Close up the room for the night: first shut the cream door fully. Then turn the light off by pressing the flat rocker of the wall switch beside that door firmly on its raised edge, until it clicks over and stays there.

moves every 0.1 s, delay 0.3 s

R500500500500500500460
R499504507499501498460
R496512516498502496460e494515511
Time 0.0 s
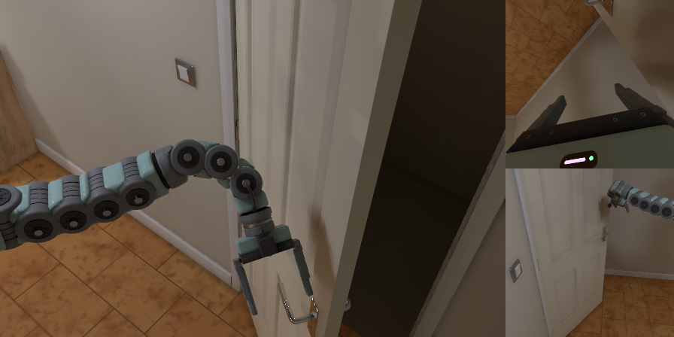C544 R516730389528569433595490529110e440683432

R492522525497503494500e490524517
R488528530497504492460e486532519
R485534534498504489460
R482536536501504487500
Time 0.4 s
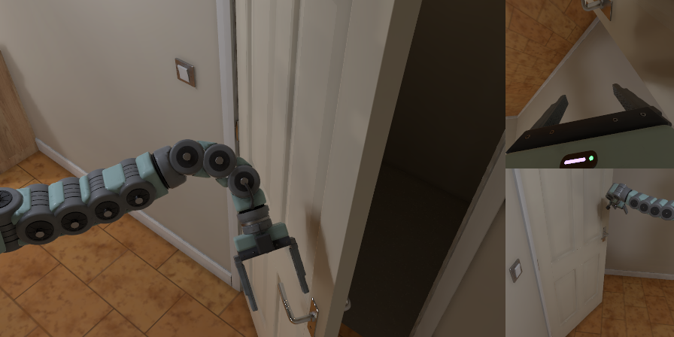C544 R514735395530565430595486527093e438689436

R480538534504502487500
R481536533507499486500
R479535529509498485500
R477533527511497486500
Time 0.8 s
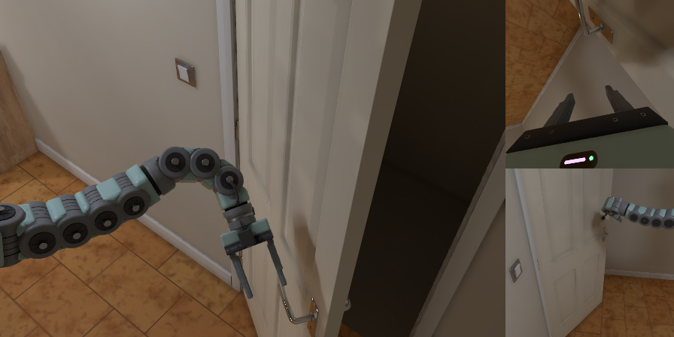C544 R507749410538560430592469522070e429708441

R475529523512496486500
R473525519513495487500
R470523515514495488500
R468520513515496489500e461536475
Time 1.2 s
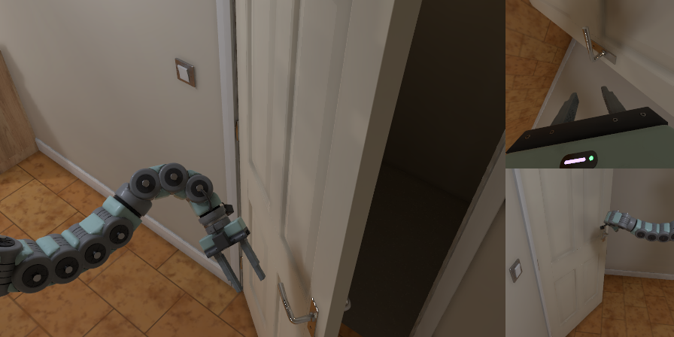C544 R497762422553561441582447519053e415730434

R465517510516497490500e455533480
R463515507517498491500e449529484
R460512503517500492500e443524487
R457509500518501493500e437517491
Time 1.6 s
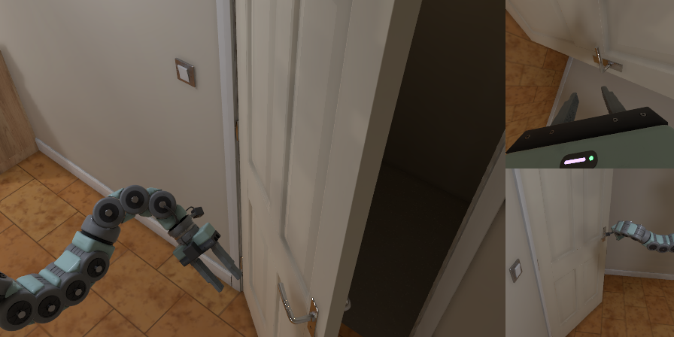C544 R483771428566562458571431511053e398746424

R454505498518503493500e434511491
R451504494517505494500e432505490
R453501491516505494500e438502485
R456498488514506494500
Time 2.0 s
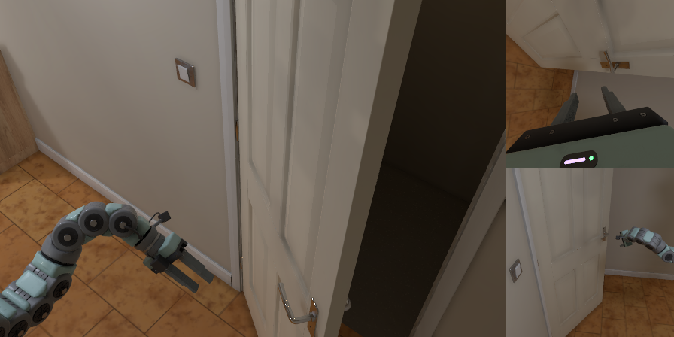C544 R465775428573564474564424490053e372754419

R463497487510506495500
R472497490507505497500
R483497493504504498500
R493497498502502499500
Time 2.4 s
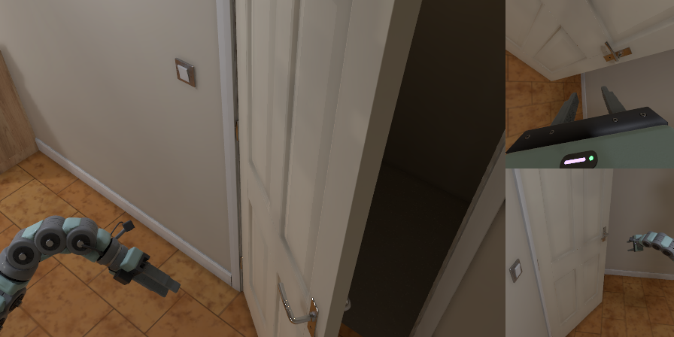C544 R446775424576563482556423469053e349755410

hold
hold
hold
hold
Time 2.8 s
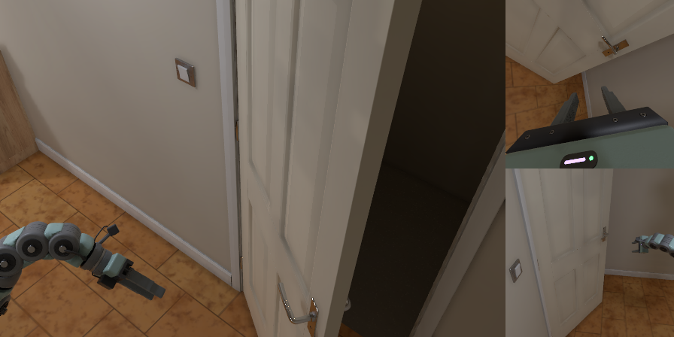C544 R441774422576563483554424464053e345755407

hold
R500500501
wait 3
B502499501
B506498505
B513496512
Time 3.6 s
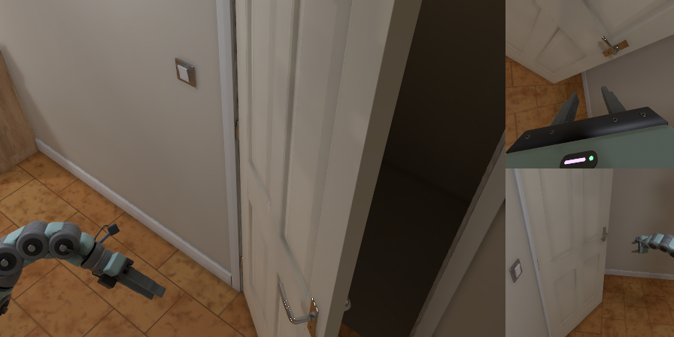C544 R441774422576562482554424464053e346755408

B521494518
B528492524
B534490529
B540488534
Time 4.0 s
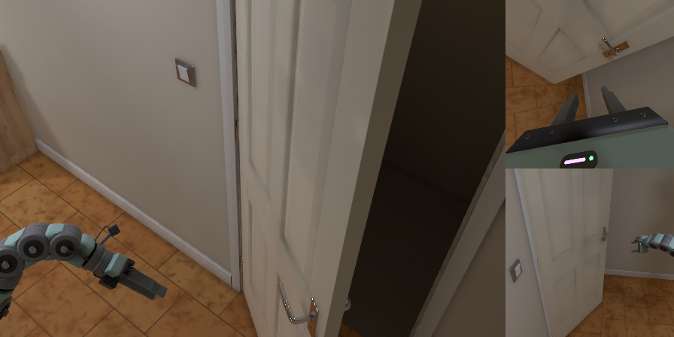C544 R443774421577562485555424466053e348755404

B546487539
B551486543
B555485547
B559484551
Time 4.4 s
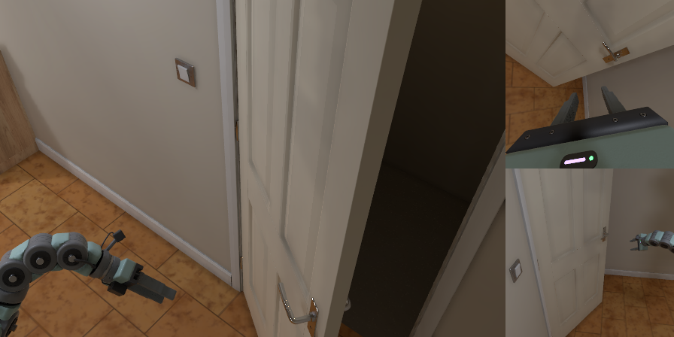C544 R450774419578562492558424471053e357755392

B563483554
B566483556
B567483558
B568482559
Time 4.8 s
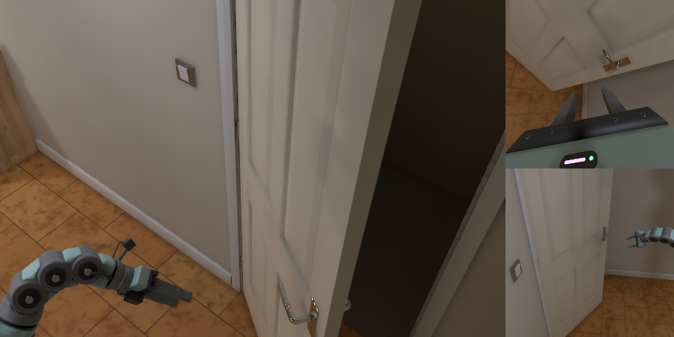C544 R461774417578562504562424481053e373755376

B569482559
B569482559
B568482558
B566482556
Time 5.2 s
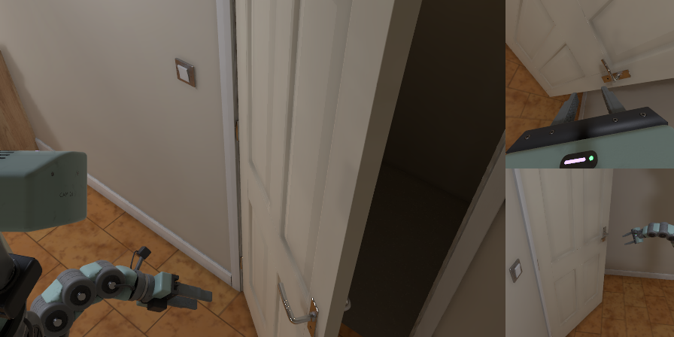C544 R473774417576562518564424492053e394755361

B564483554
B561484552
B557485549
B552486545
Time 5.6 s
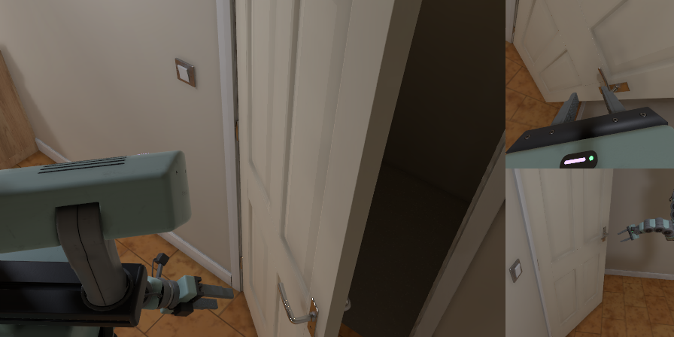C544 R485774419572562531565424503053e417755350

B546487540
B541488535
B535490531
B529491526
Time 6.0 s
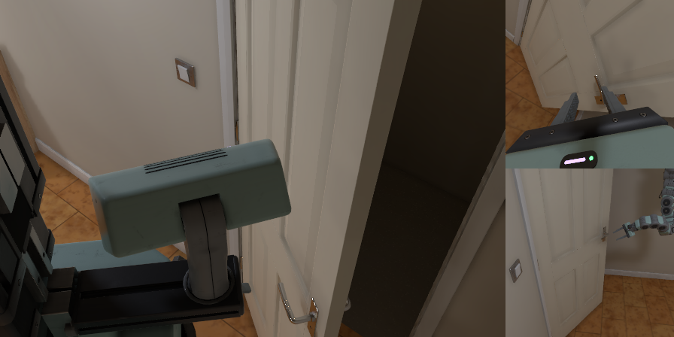C544 R495774422567562541564424512053e436755345

B523493519
R499500500 B516495513
B508498507
R499500500
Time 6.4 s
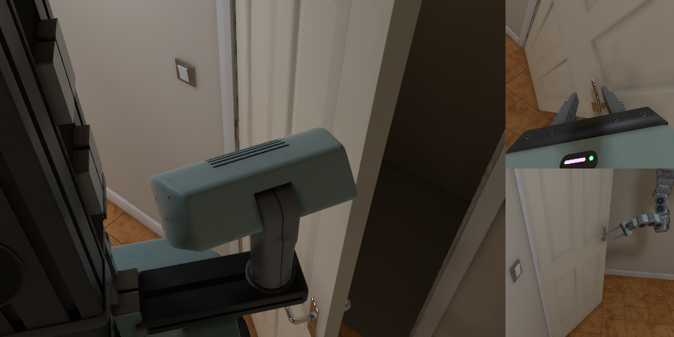C544 R500774424563562546563424517053e448755343

hold
hold
hold
R507505500
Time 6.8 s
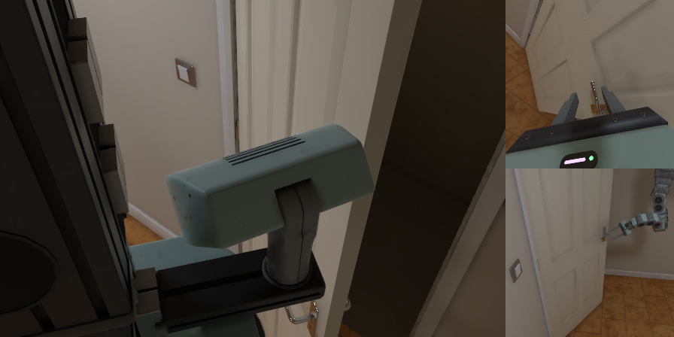C544 R500774425563562547562424518053e449755343

R515509500499501501500
R522513499
R523515500499501501500
R525516500499501501500
R524516502499501501500
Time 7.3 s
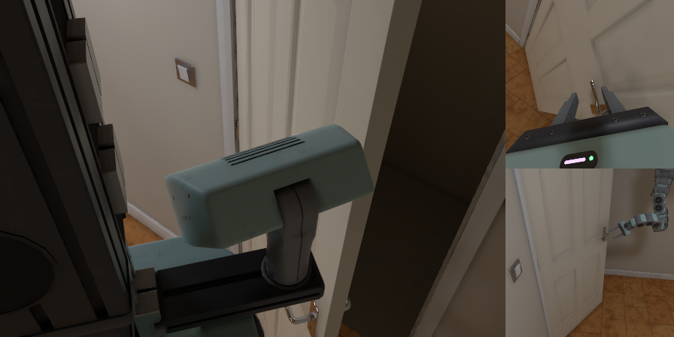C544 R504777425563563546563425518053e452756343

R524517502499501501500
R522517504499501501484
R520516506
R517516508500500500471
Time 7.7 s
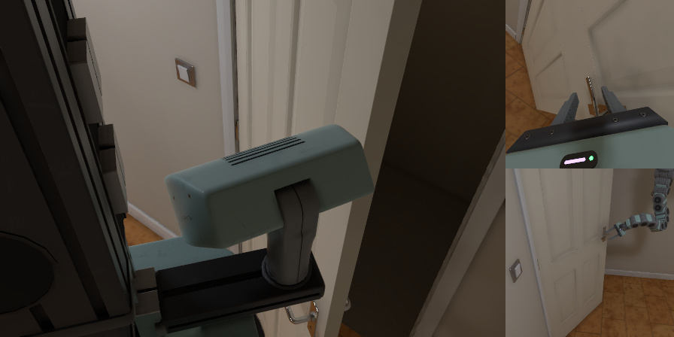C544 R515784426563565543564426518053e456758345

R514514506
R510509506
R505505503
hold
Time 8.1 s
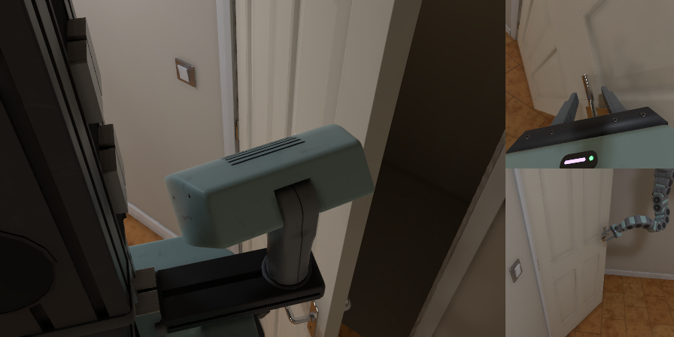C544 R523791428563565542565426519046e460760348

hold
R500500500500500500476
hold
hold
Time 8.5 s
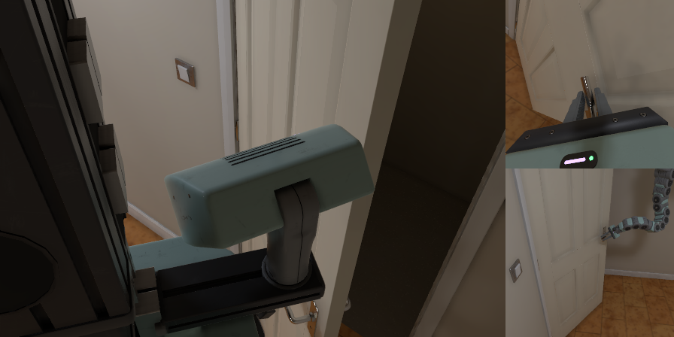C544 R525792429563565543565426518024e460760348

hold
hold
hold
hold
hold
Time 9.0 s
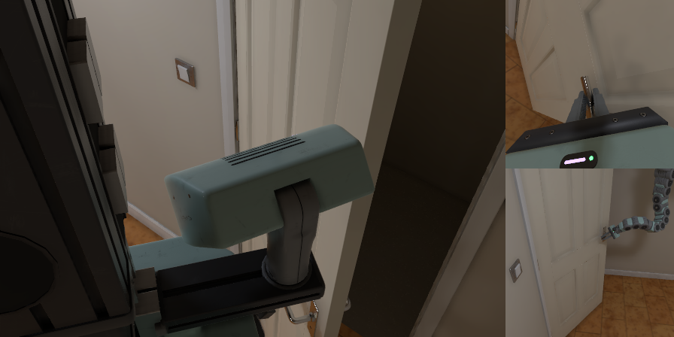C544 R525792430563565543565426519016e460760348

R507500502501500500500
R514500504501499500500
R522501506500497500500e511501506
R527502507498496499500
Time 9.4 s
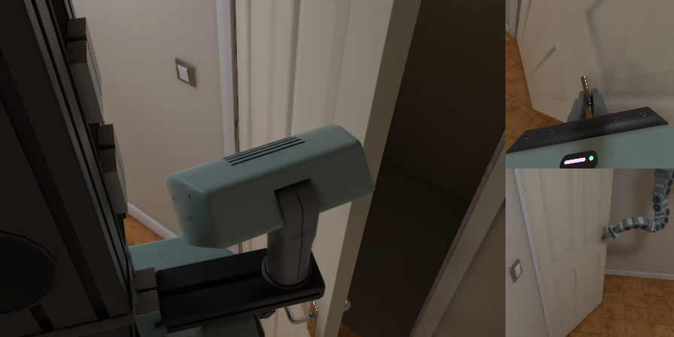C544 R525792430562566543564426520016e461760349

R533505509495496498500
R538506511493495496500
R543508513490494495500
R545510514487494494500
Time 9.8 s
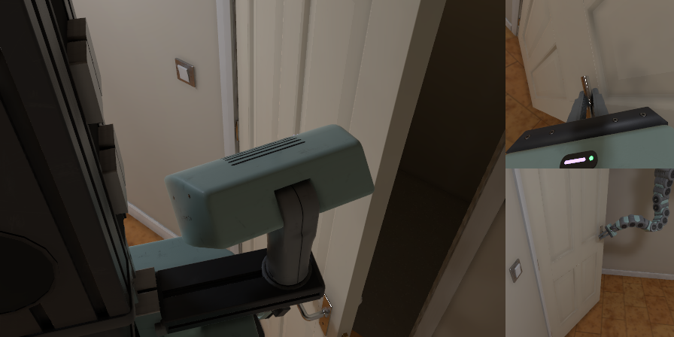C544 R536793432559567545562427529016e469761352

R545511514486494492500
R543511514486494491500
R542511514486494491500
R542510515487494491500
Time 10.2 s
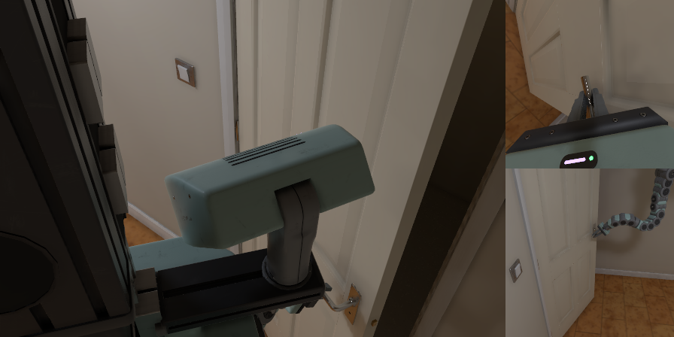C544 R555797438560569539551429548016e487762362

R543510517487493491500
R544509519488493491500
R544508522490492492500
R543506524493492494500
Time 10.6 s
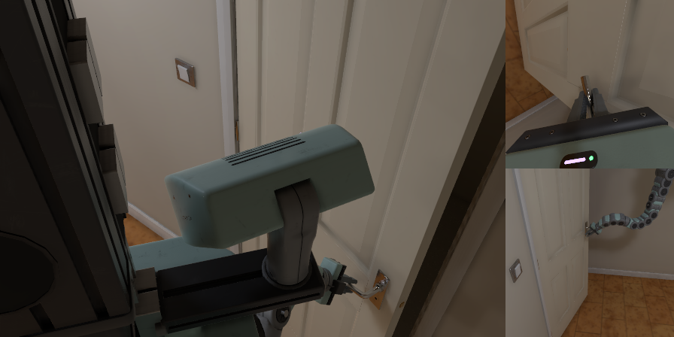C544 R575801445565569532535435568016e503760372

R540504527497492497500
R536503527499493499500
R531502526500493500500
R526501523501494500500
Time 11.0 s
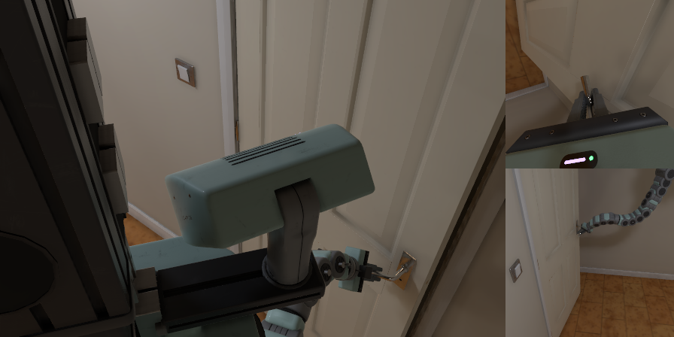C544 R595803457566567533520441578016e518755384

R521502519500495499500
R517502515500496499500
R512502511500497500500
R508502507
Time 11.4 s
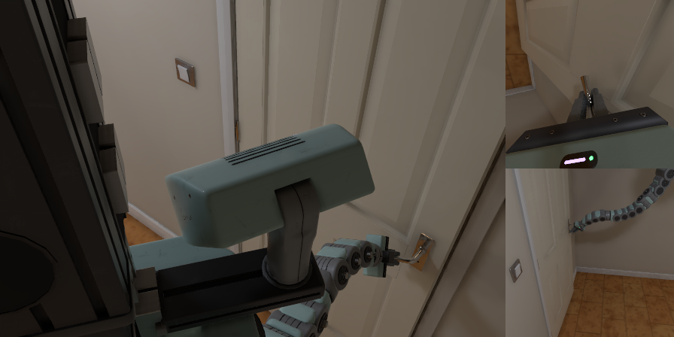C544 R608803469562567541511441580016e530745394

R506502504499499499500
R504502502
R502502500500500500500
hold
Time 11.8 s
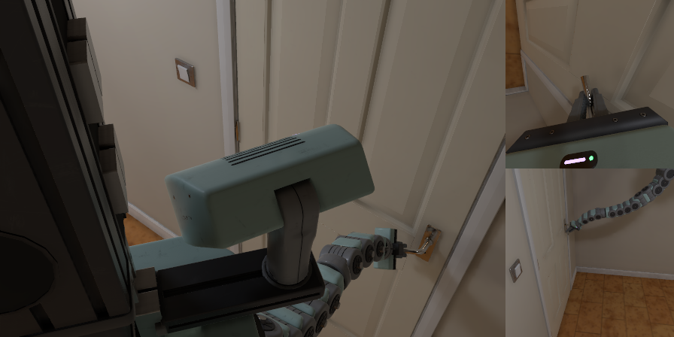C544 R613803475561567543508441580015e535739400

hold
R504502501
R505502503500499500500
R505502504
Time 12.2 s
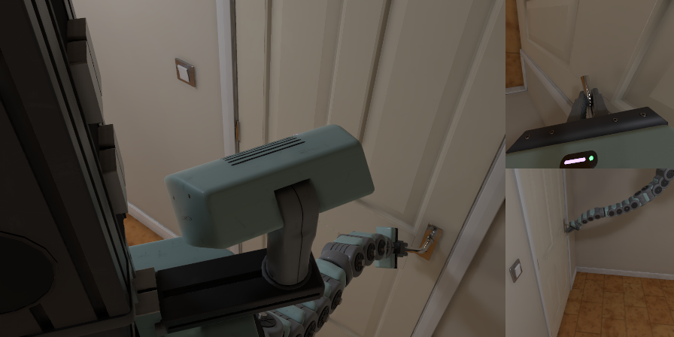C544 R613803475560567543508441580015e536738401

hold
R505501504
hold
R505501504502500501500
R502498504505501505500
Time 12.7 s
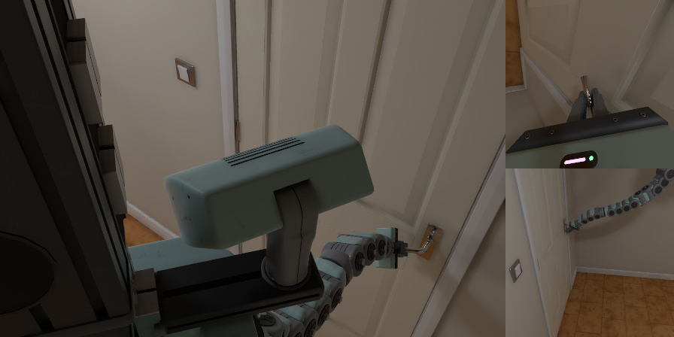C544 R613803475560567543507442581015e536737402

R498495505509501511500
R497492506512501514500
R497491506514500515500
R497490506514500515500
R497490506514501516526
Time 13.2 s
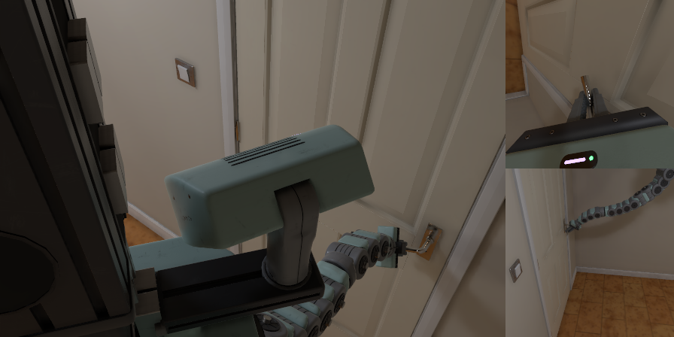C544 R612801476554569548513437576015e540738397

R498490505513501516500
R499490504513501515500
R500492504510501512500
R499493503507500509500
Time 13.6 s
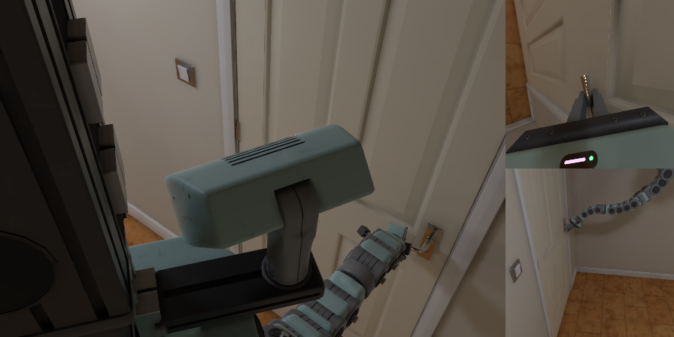C544 R610796478538570561529429564015e547737390

R499494502505500505500
R501496499
R498493493501500501500
R496486486501500501500
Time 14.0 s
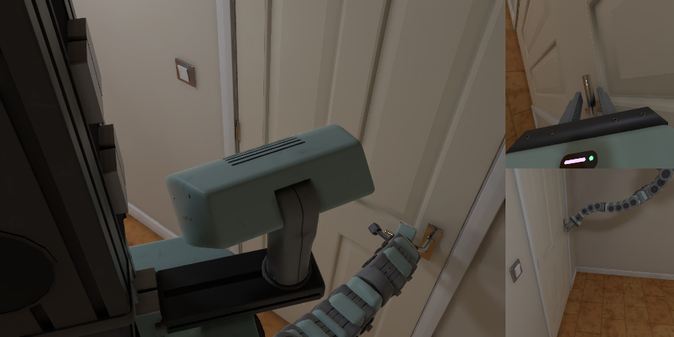C544 R609793479528567569540427555041e552736387

R493484480501500502500
R490480481501500501460
R487474484500499499460
R480472489498499499460
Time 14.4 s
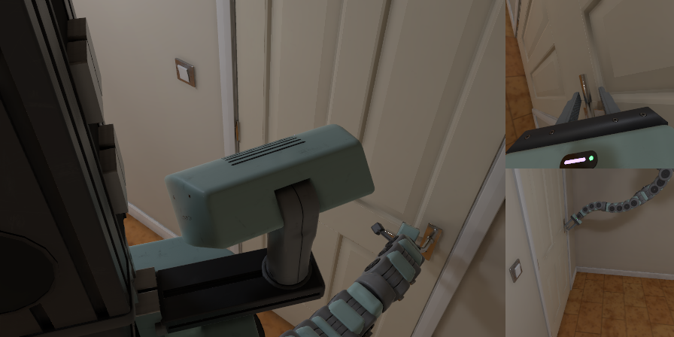C544 R608789475527566570542426553041e549740382

R476466499497498498500
R472463508496498496467
R470463516496498496500
R469465522496499496500
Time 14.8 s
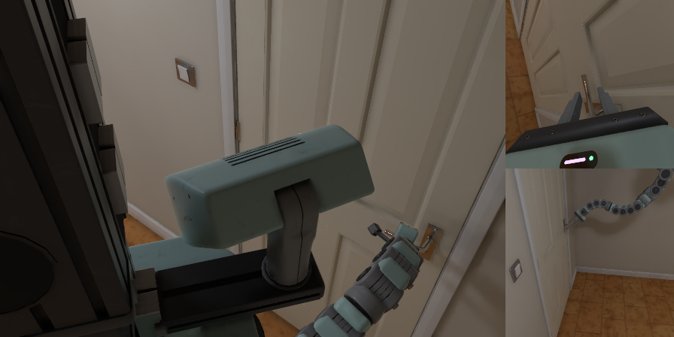C544 R602777469527566570540426554028e542740380

R470467527496499495500
R470469529496500495500
R475473527497500496500
R479476524498500497500
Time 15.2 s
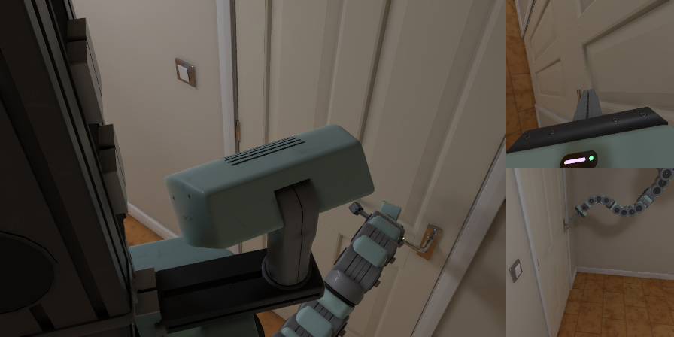C544 R589762475530568567534427559000e533734389

R486480518499499497500
R490485513
R496493506500500499500
R498498503500500499500
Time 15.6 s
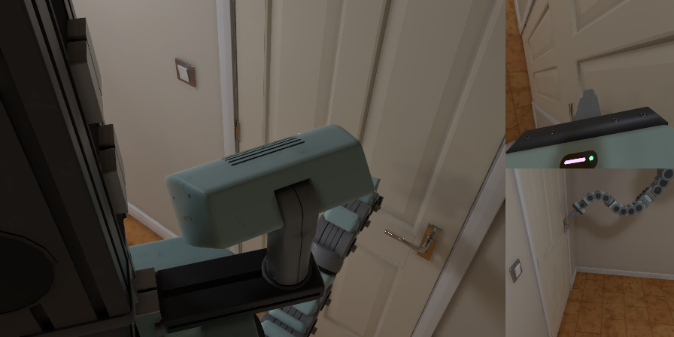C544 R579750486534568565530427561000e527727399

hold
hold
hold
B498503500
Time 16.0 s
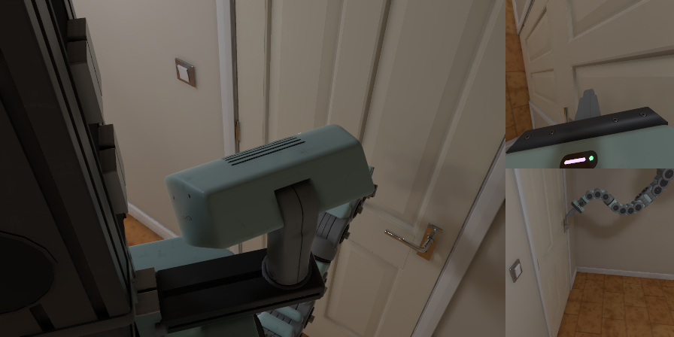C544 R578748489535568565528427562000e526725401

B494507500
B490512500
B487517500
B484521500
R500500500 B480526500
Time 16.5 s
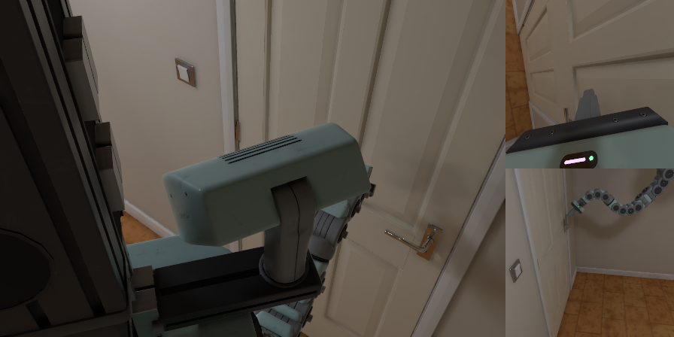C544 R576748490535568565528426562000e523725403

B476530500
B473534500
B470538500
B467542501
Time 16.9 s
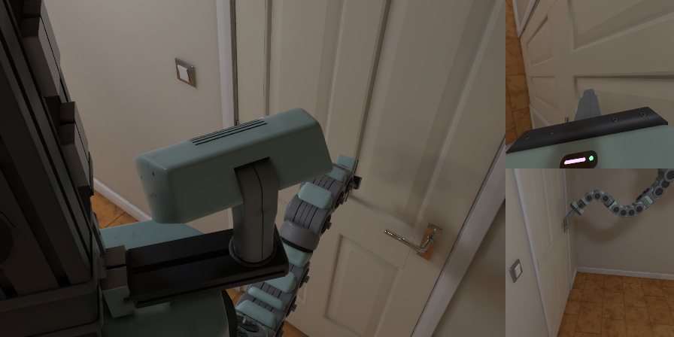C544 R566748498535568565528427562000e513725411

B465545501
B463548500
B460550500
B458552500
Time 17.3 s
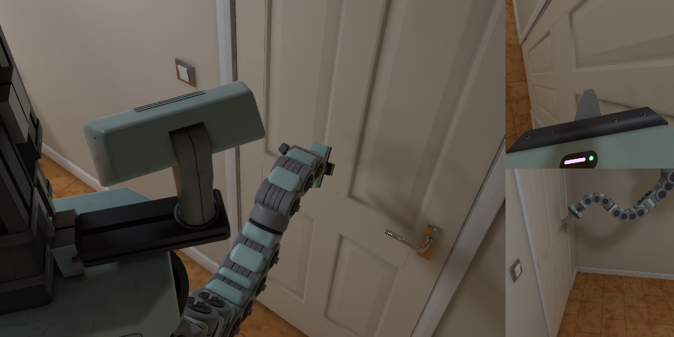C544 R549748512535568565528426562000e494725426

B457554500
B457556500
B456557501
B455557501
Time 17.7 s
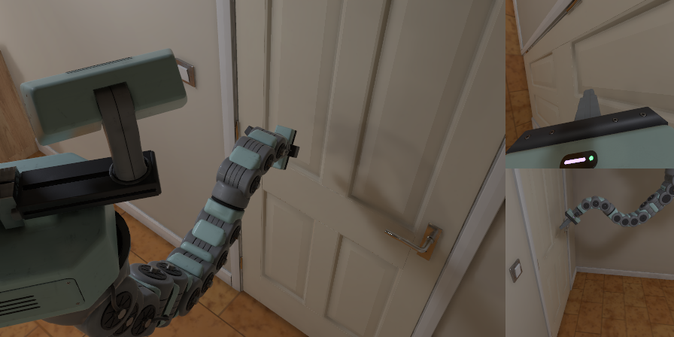C544 R526748529535568565528427562000e472725444

B455557500
B455557500
B455557500
B456556501
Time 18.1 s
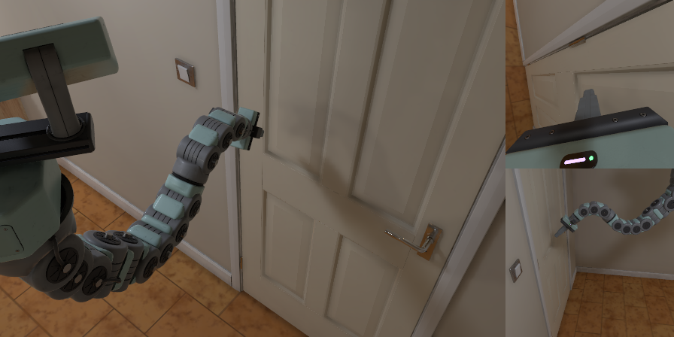C544 R501748549535568565528426562000e447725464

B458554501
B459552500
B461550500
B463547500
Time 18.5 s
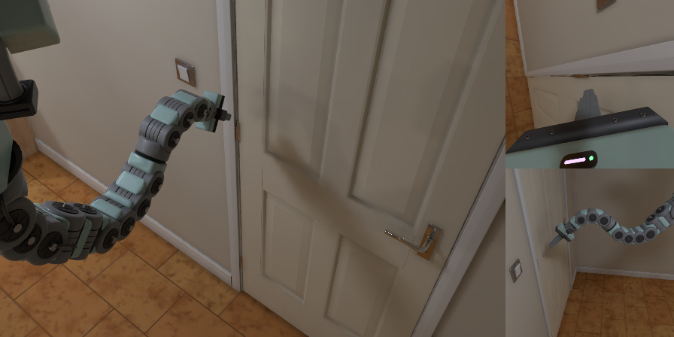C544 R476748569535568565528426562000e422725483

B466544500
B468540500
B471537501
B474533501
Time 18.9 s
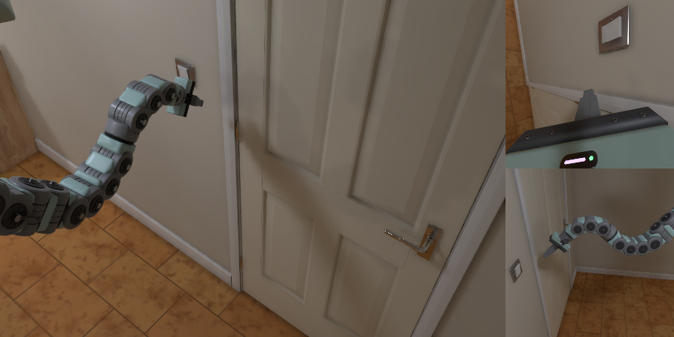C544 R455748586535568565528426562000e401725499

B477529500
B480525500
B484521500
B488516500
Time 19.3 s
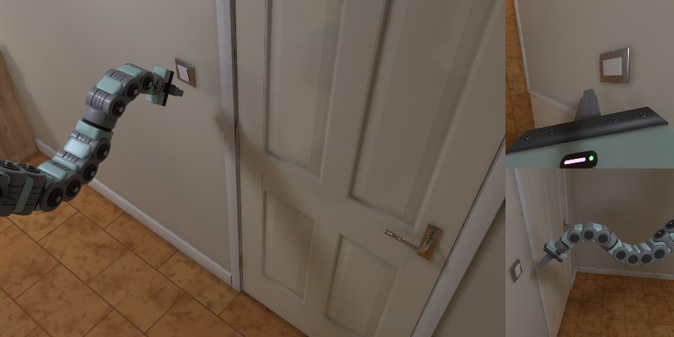C544 R439748598535568565528426562000e386725511

B492510500
B495505500
hold
hold
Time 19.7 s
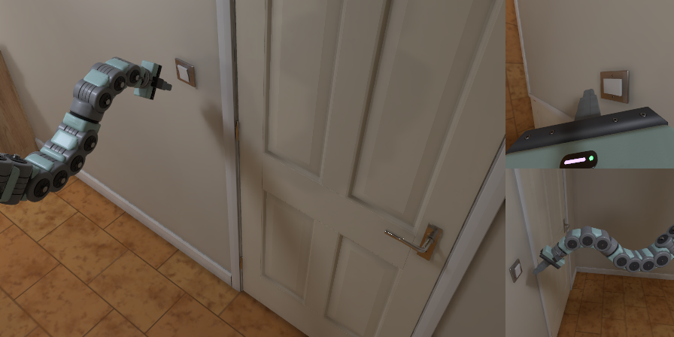C544 R431748605535568565528426562000e379725517

hold
hold
R507495507500500497500
R514490514499500495500
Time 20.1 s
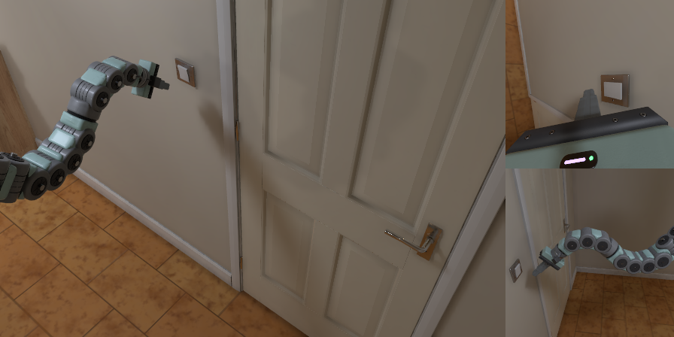C544 R430748605535568565528426562000e379725517

R519488520499501493500
R521489521500501492500
R518494519500500494500
R514495515500500496500
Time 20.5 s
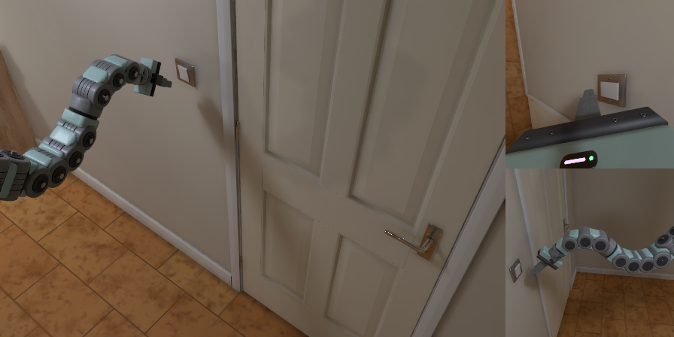C544 R433746609538567564524426563000e381722521

R510497511
R507498508
R505500505
R504499505
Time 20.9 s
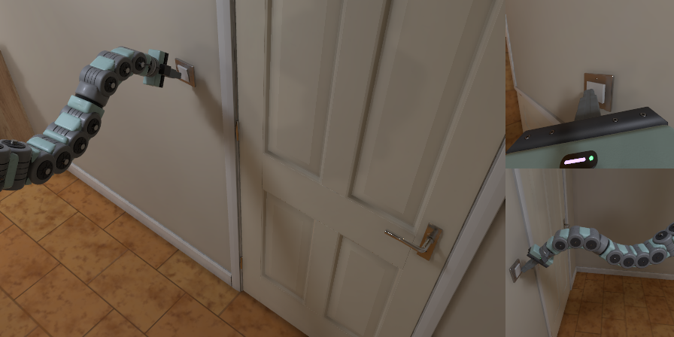C544 R440743617543564564519425563000e383717526

hold
R502498503
hold
hold
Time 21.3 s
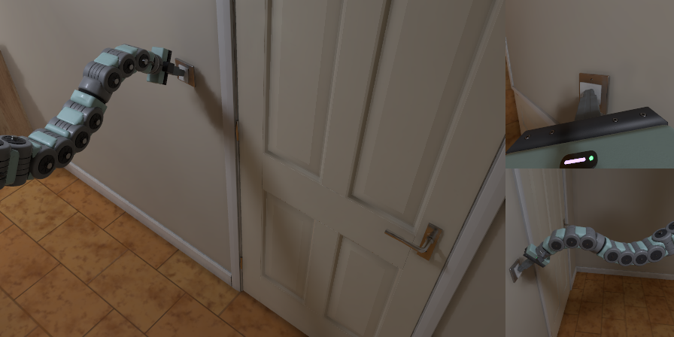C544 R442744619543564564519425563000e384715527

R495498493
R487497483501500500540
R478498473500500500540
R473496468500500500540
R472494467500500500540
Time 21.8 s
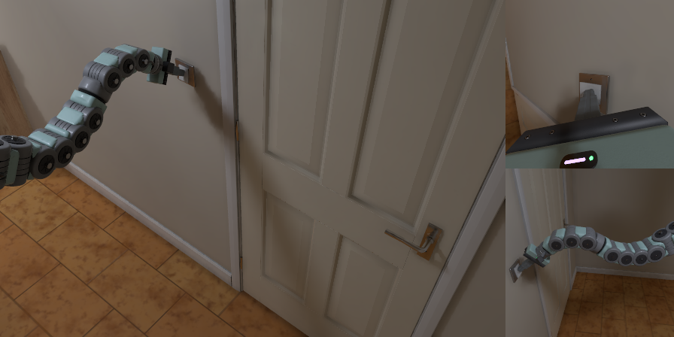C544 R441743617543564564519424562000e382718524

R475494469500500500540
R480495476499500500540
R485496482499500501540
R492497491499500500540
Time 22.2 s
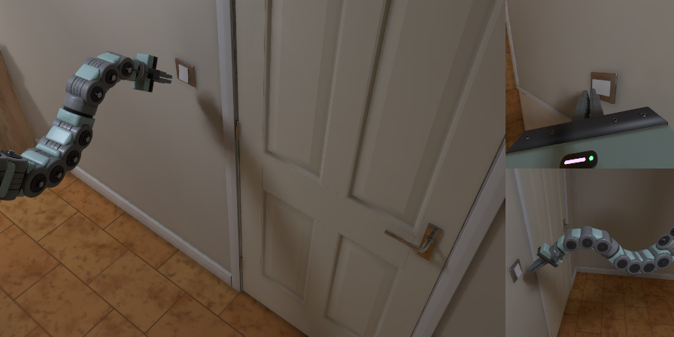C544 R430741603543563564519424562014e374726516

R497500497499500500540
R500500500499500500540
R501499499500500500540
R500500499500500500540
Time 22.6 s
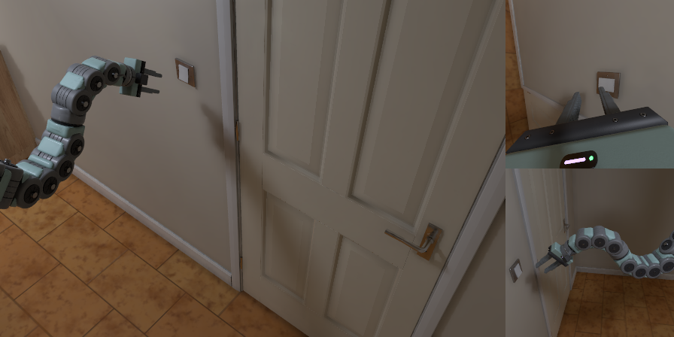C544 R424740597543564564519424563050e371728513

R500500500500500500538
hold
R500500500
hold
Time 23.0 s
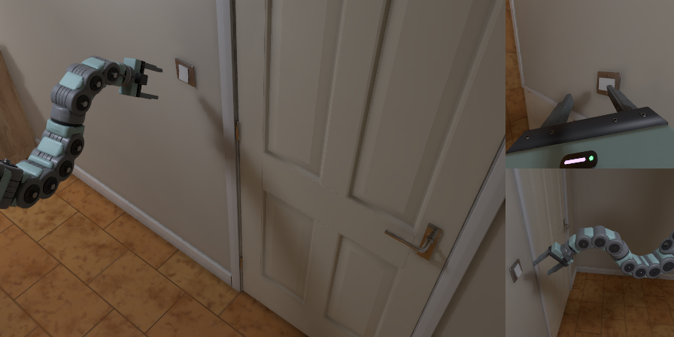C544 R424739597543564564519424563086e371728513

R501500499
hold
hold
hold
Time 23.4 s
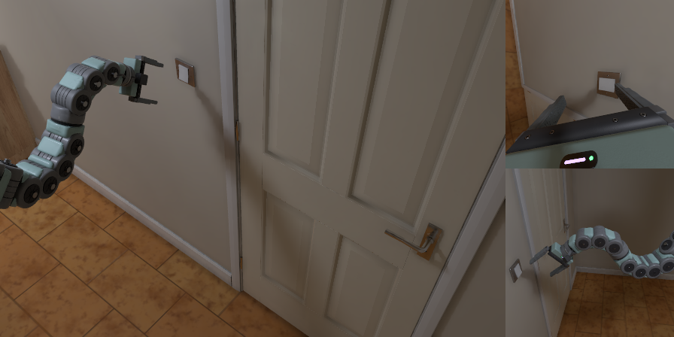C544 R424739597543564564519424563110e371728513

hold
hold
hold
hold
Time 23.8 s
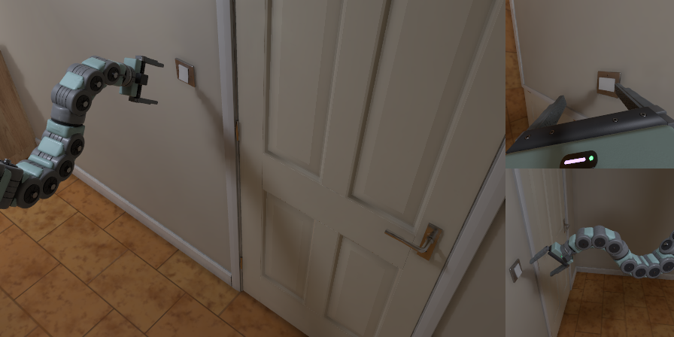C544 R425739597543564564519424563110e371728513

hold
hold
hold
hold
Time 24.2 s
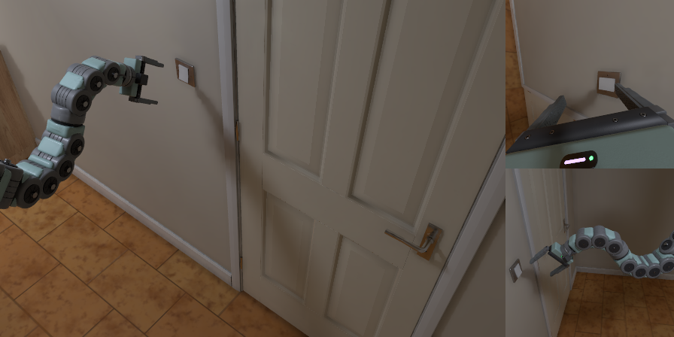C544 R425739597543564564519424563110e371728513

hold
hold
hold
hold
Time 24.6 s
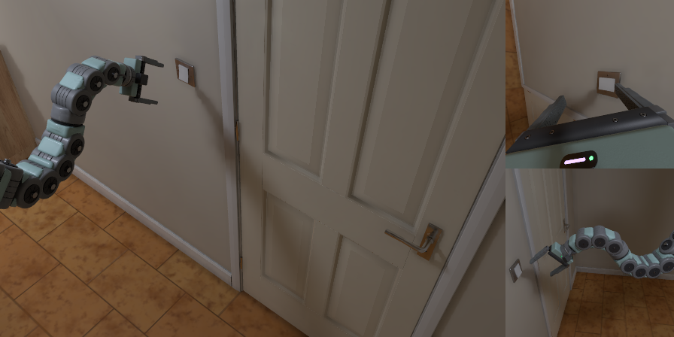C544 R425739597543564564519424563110e371728513

done
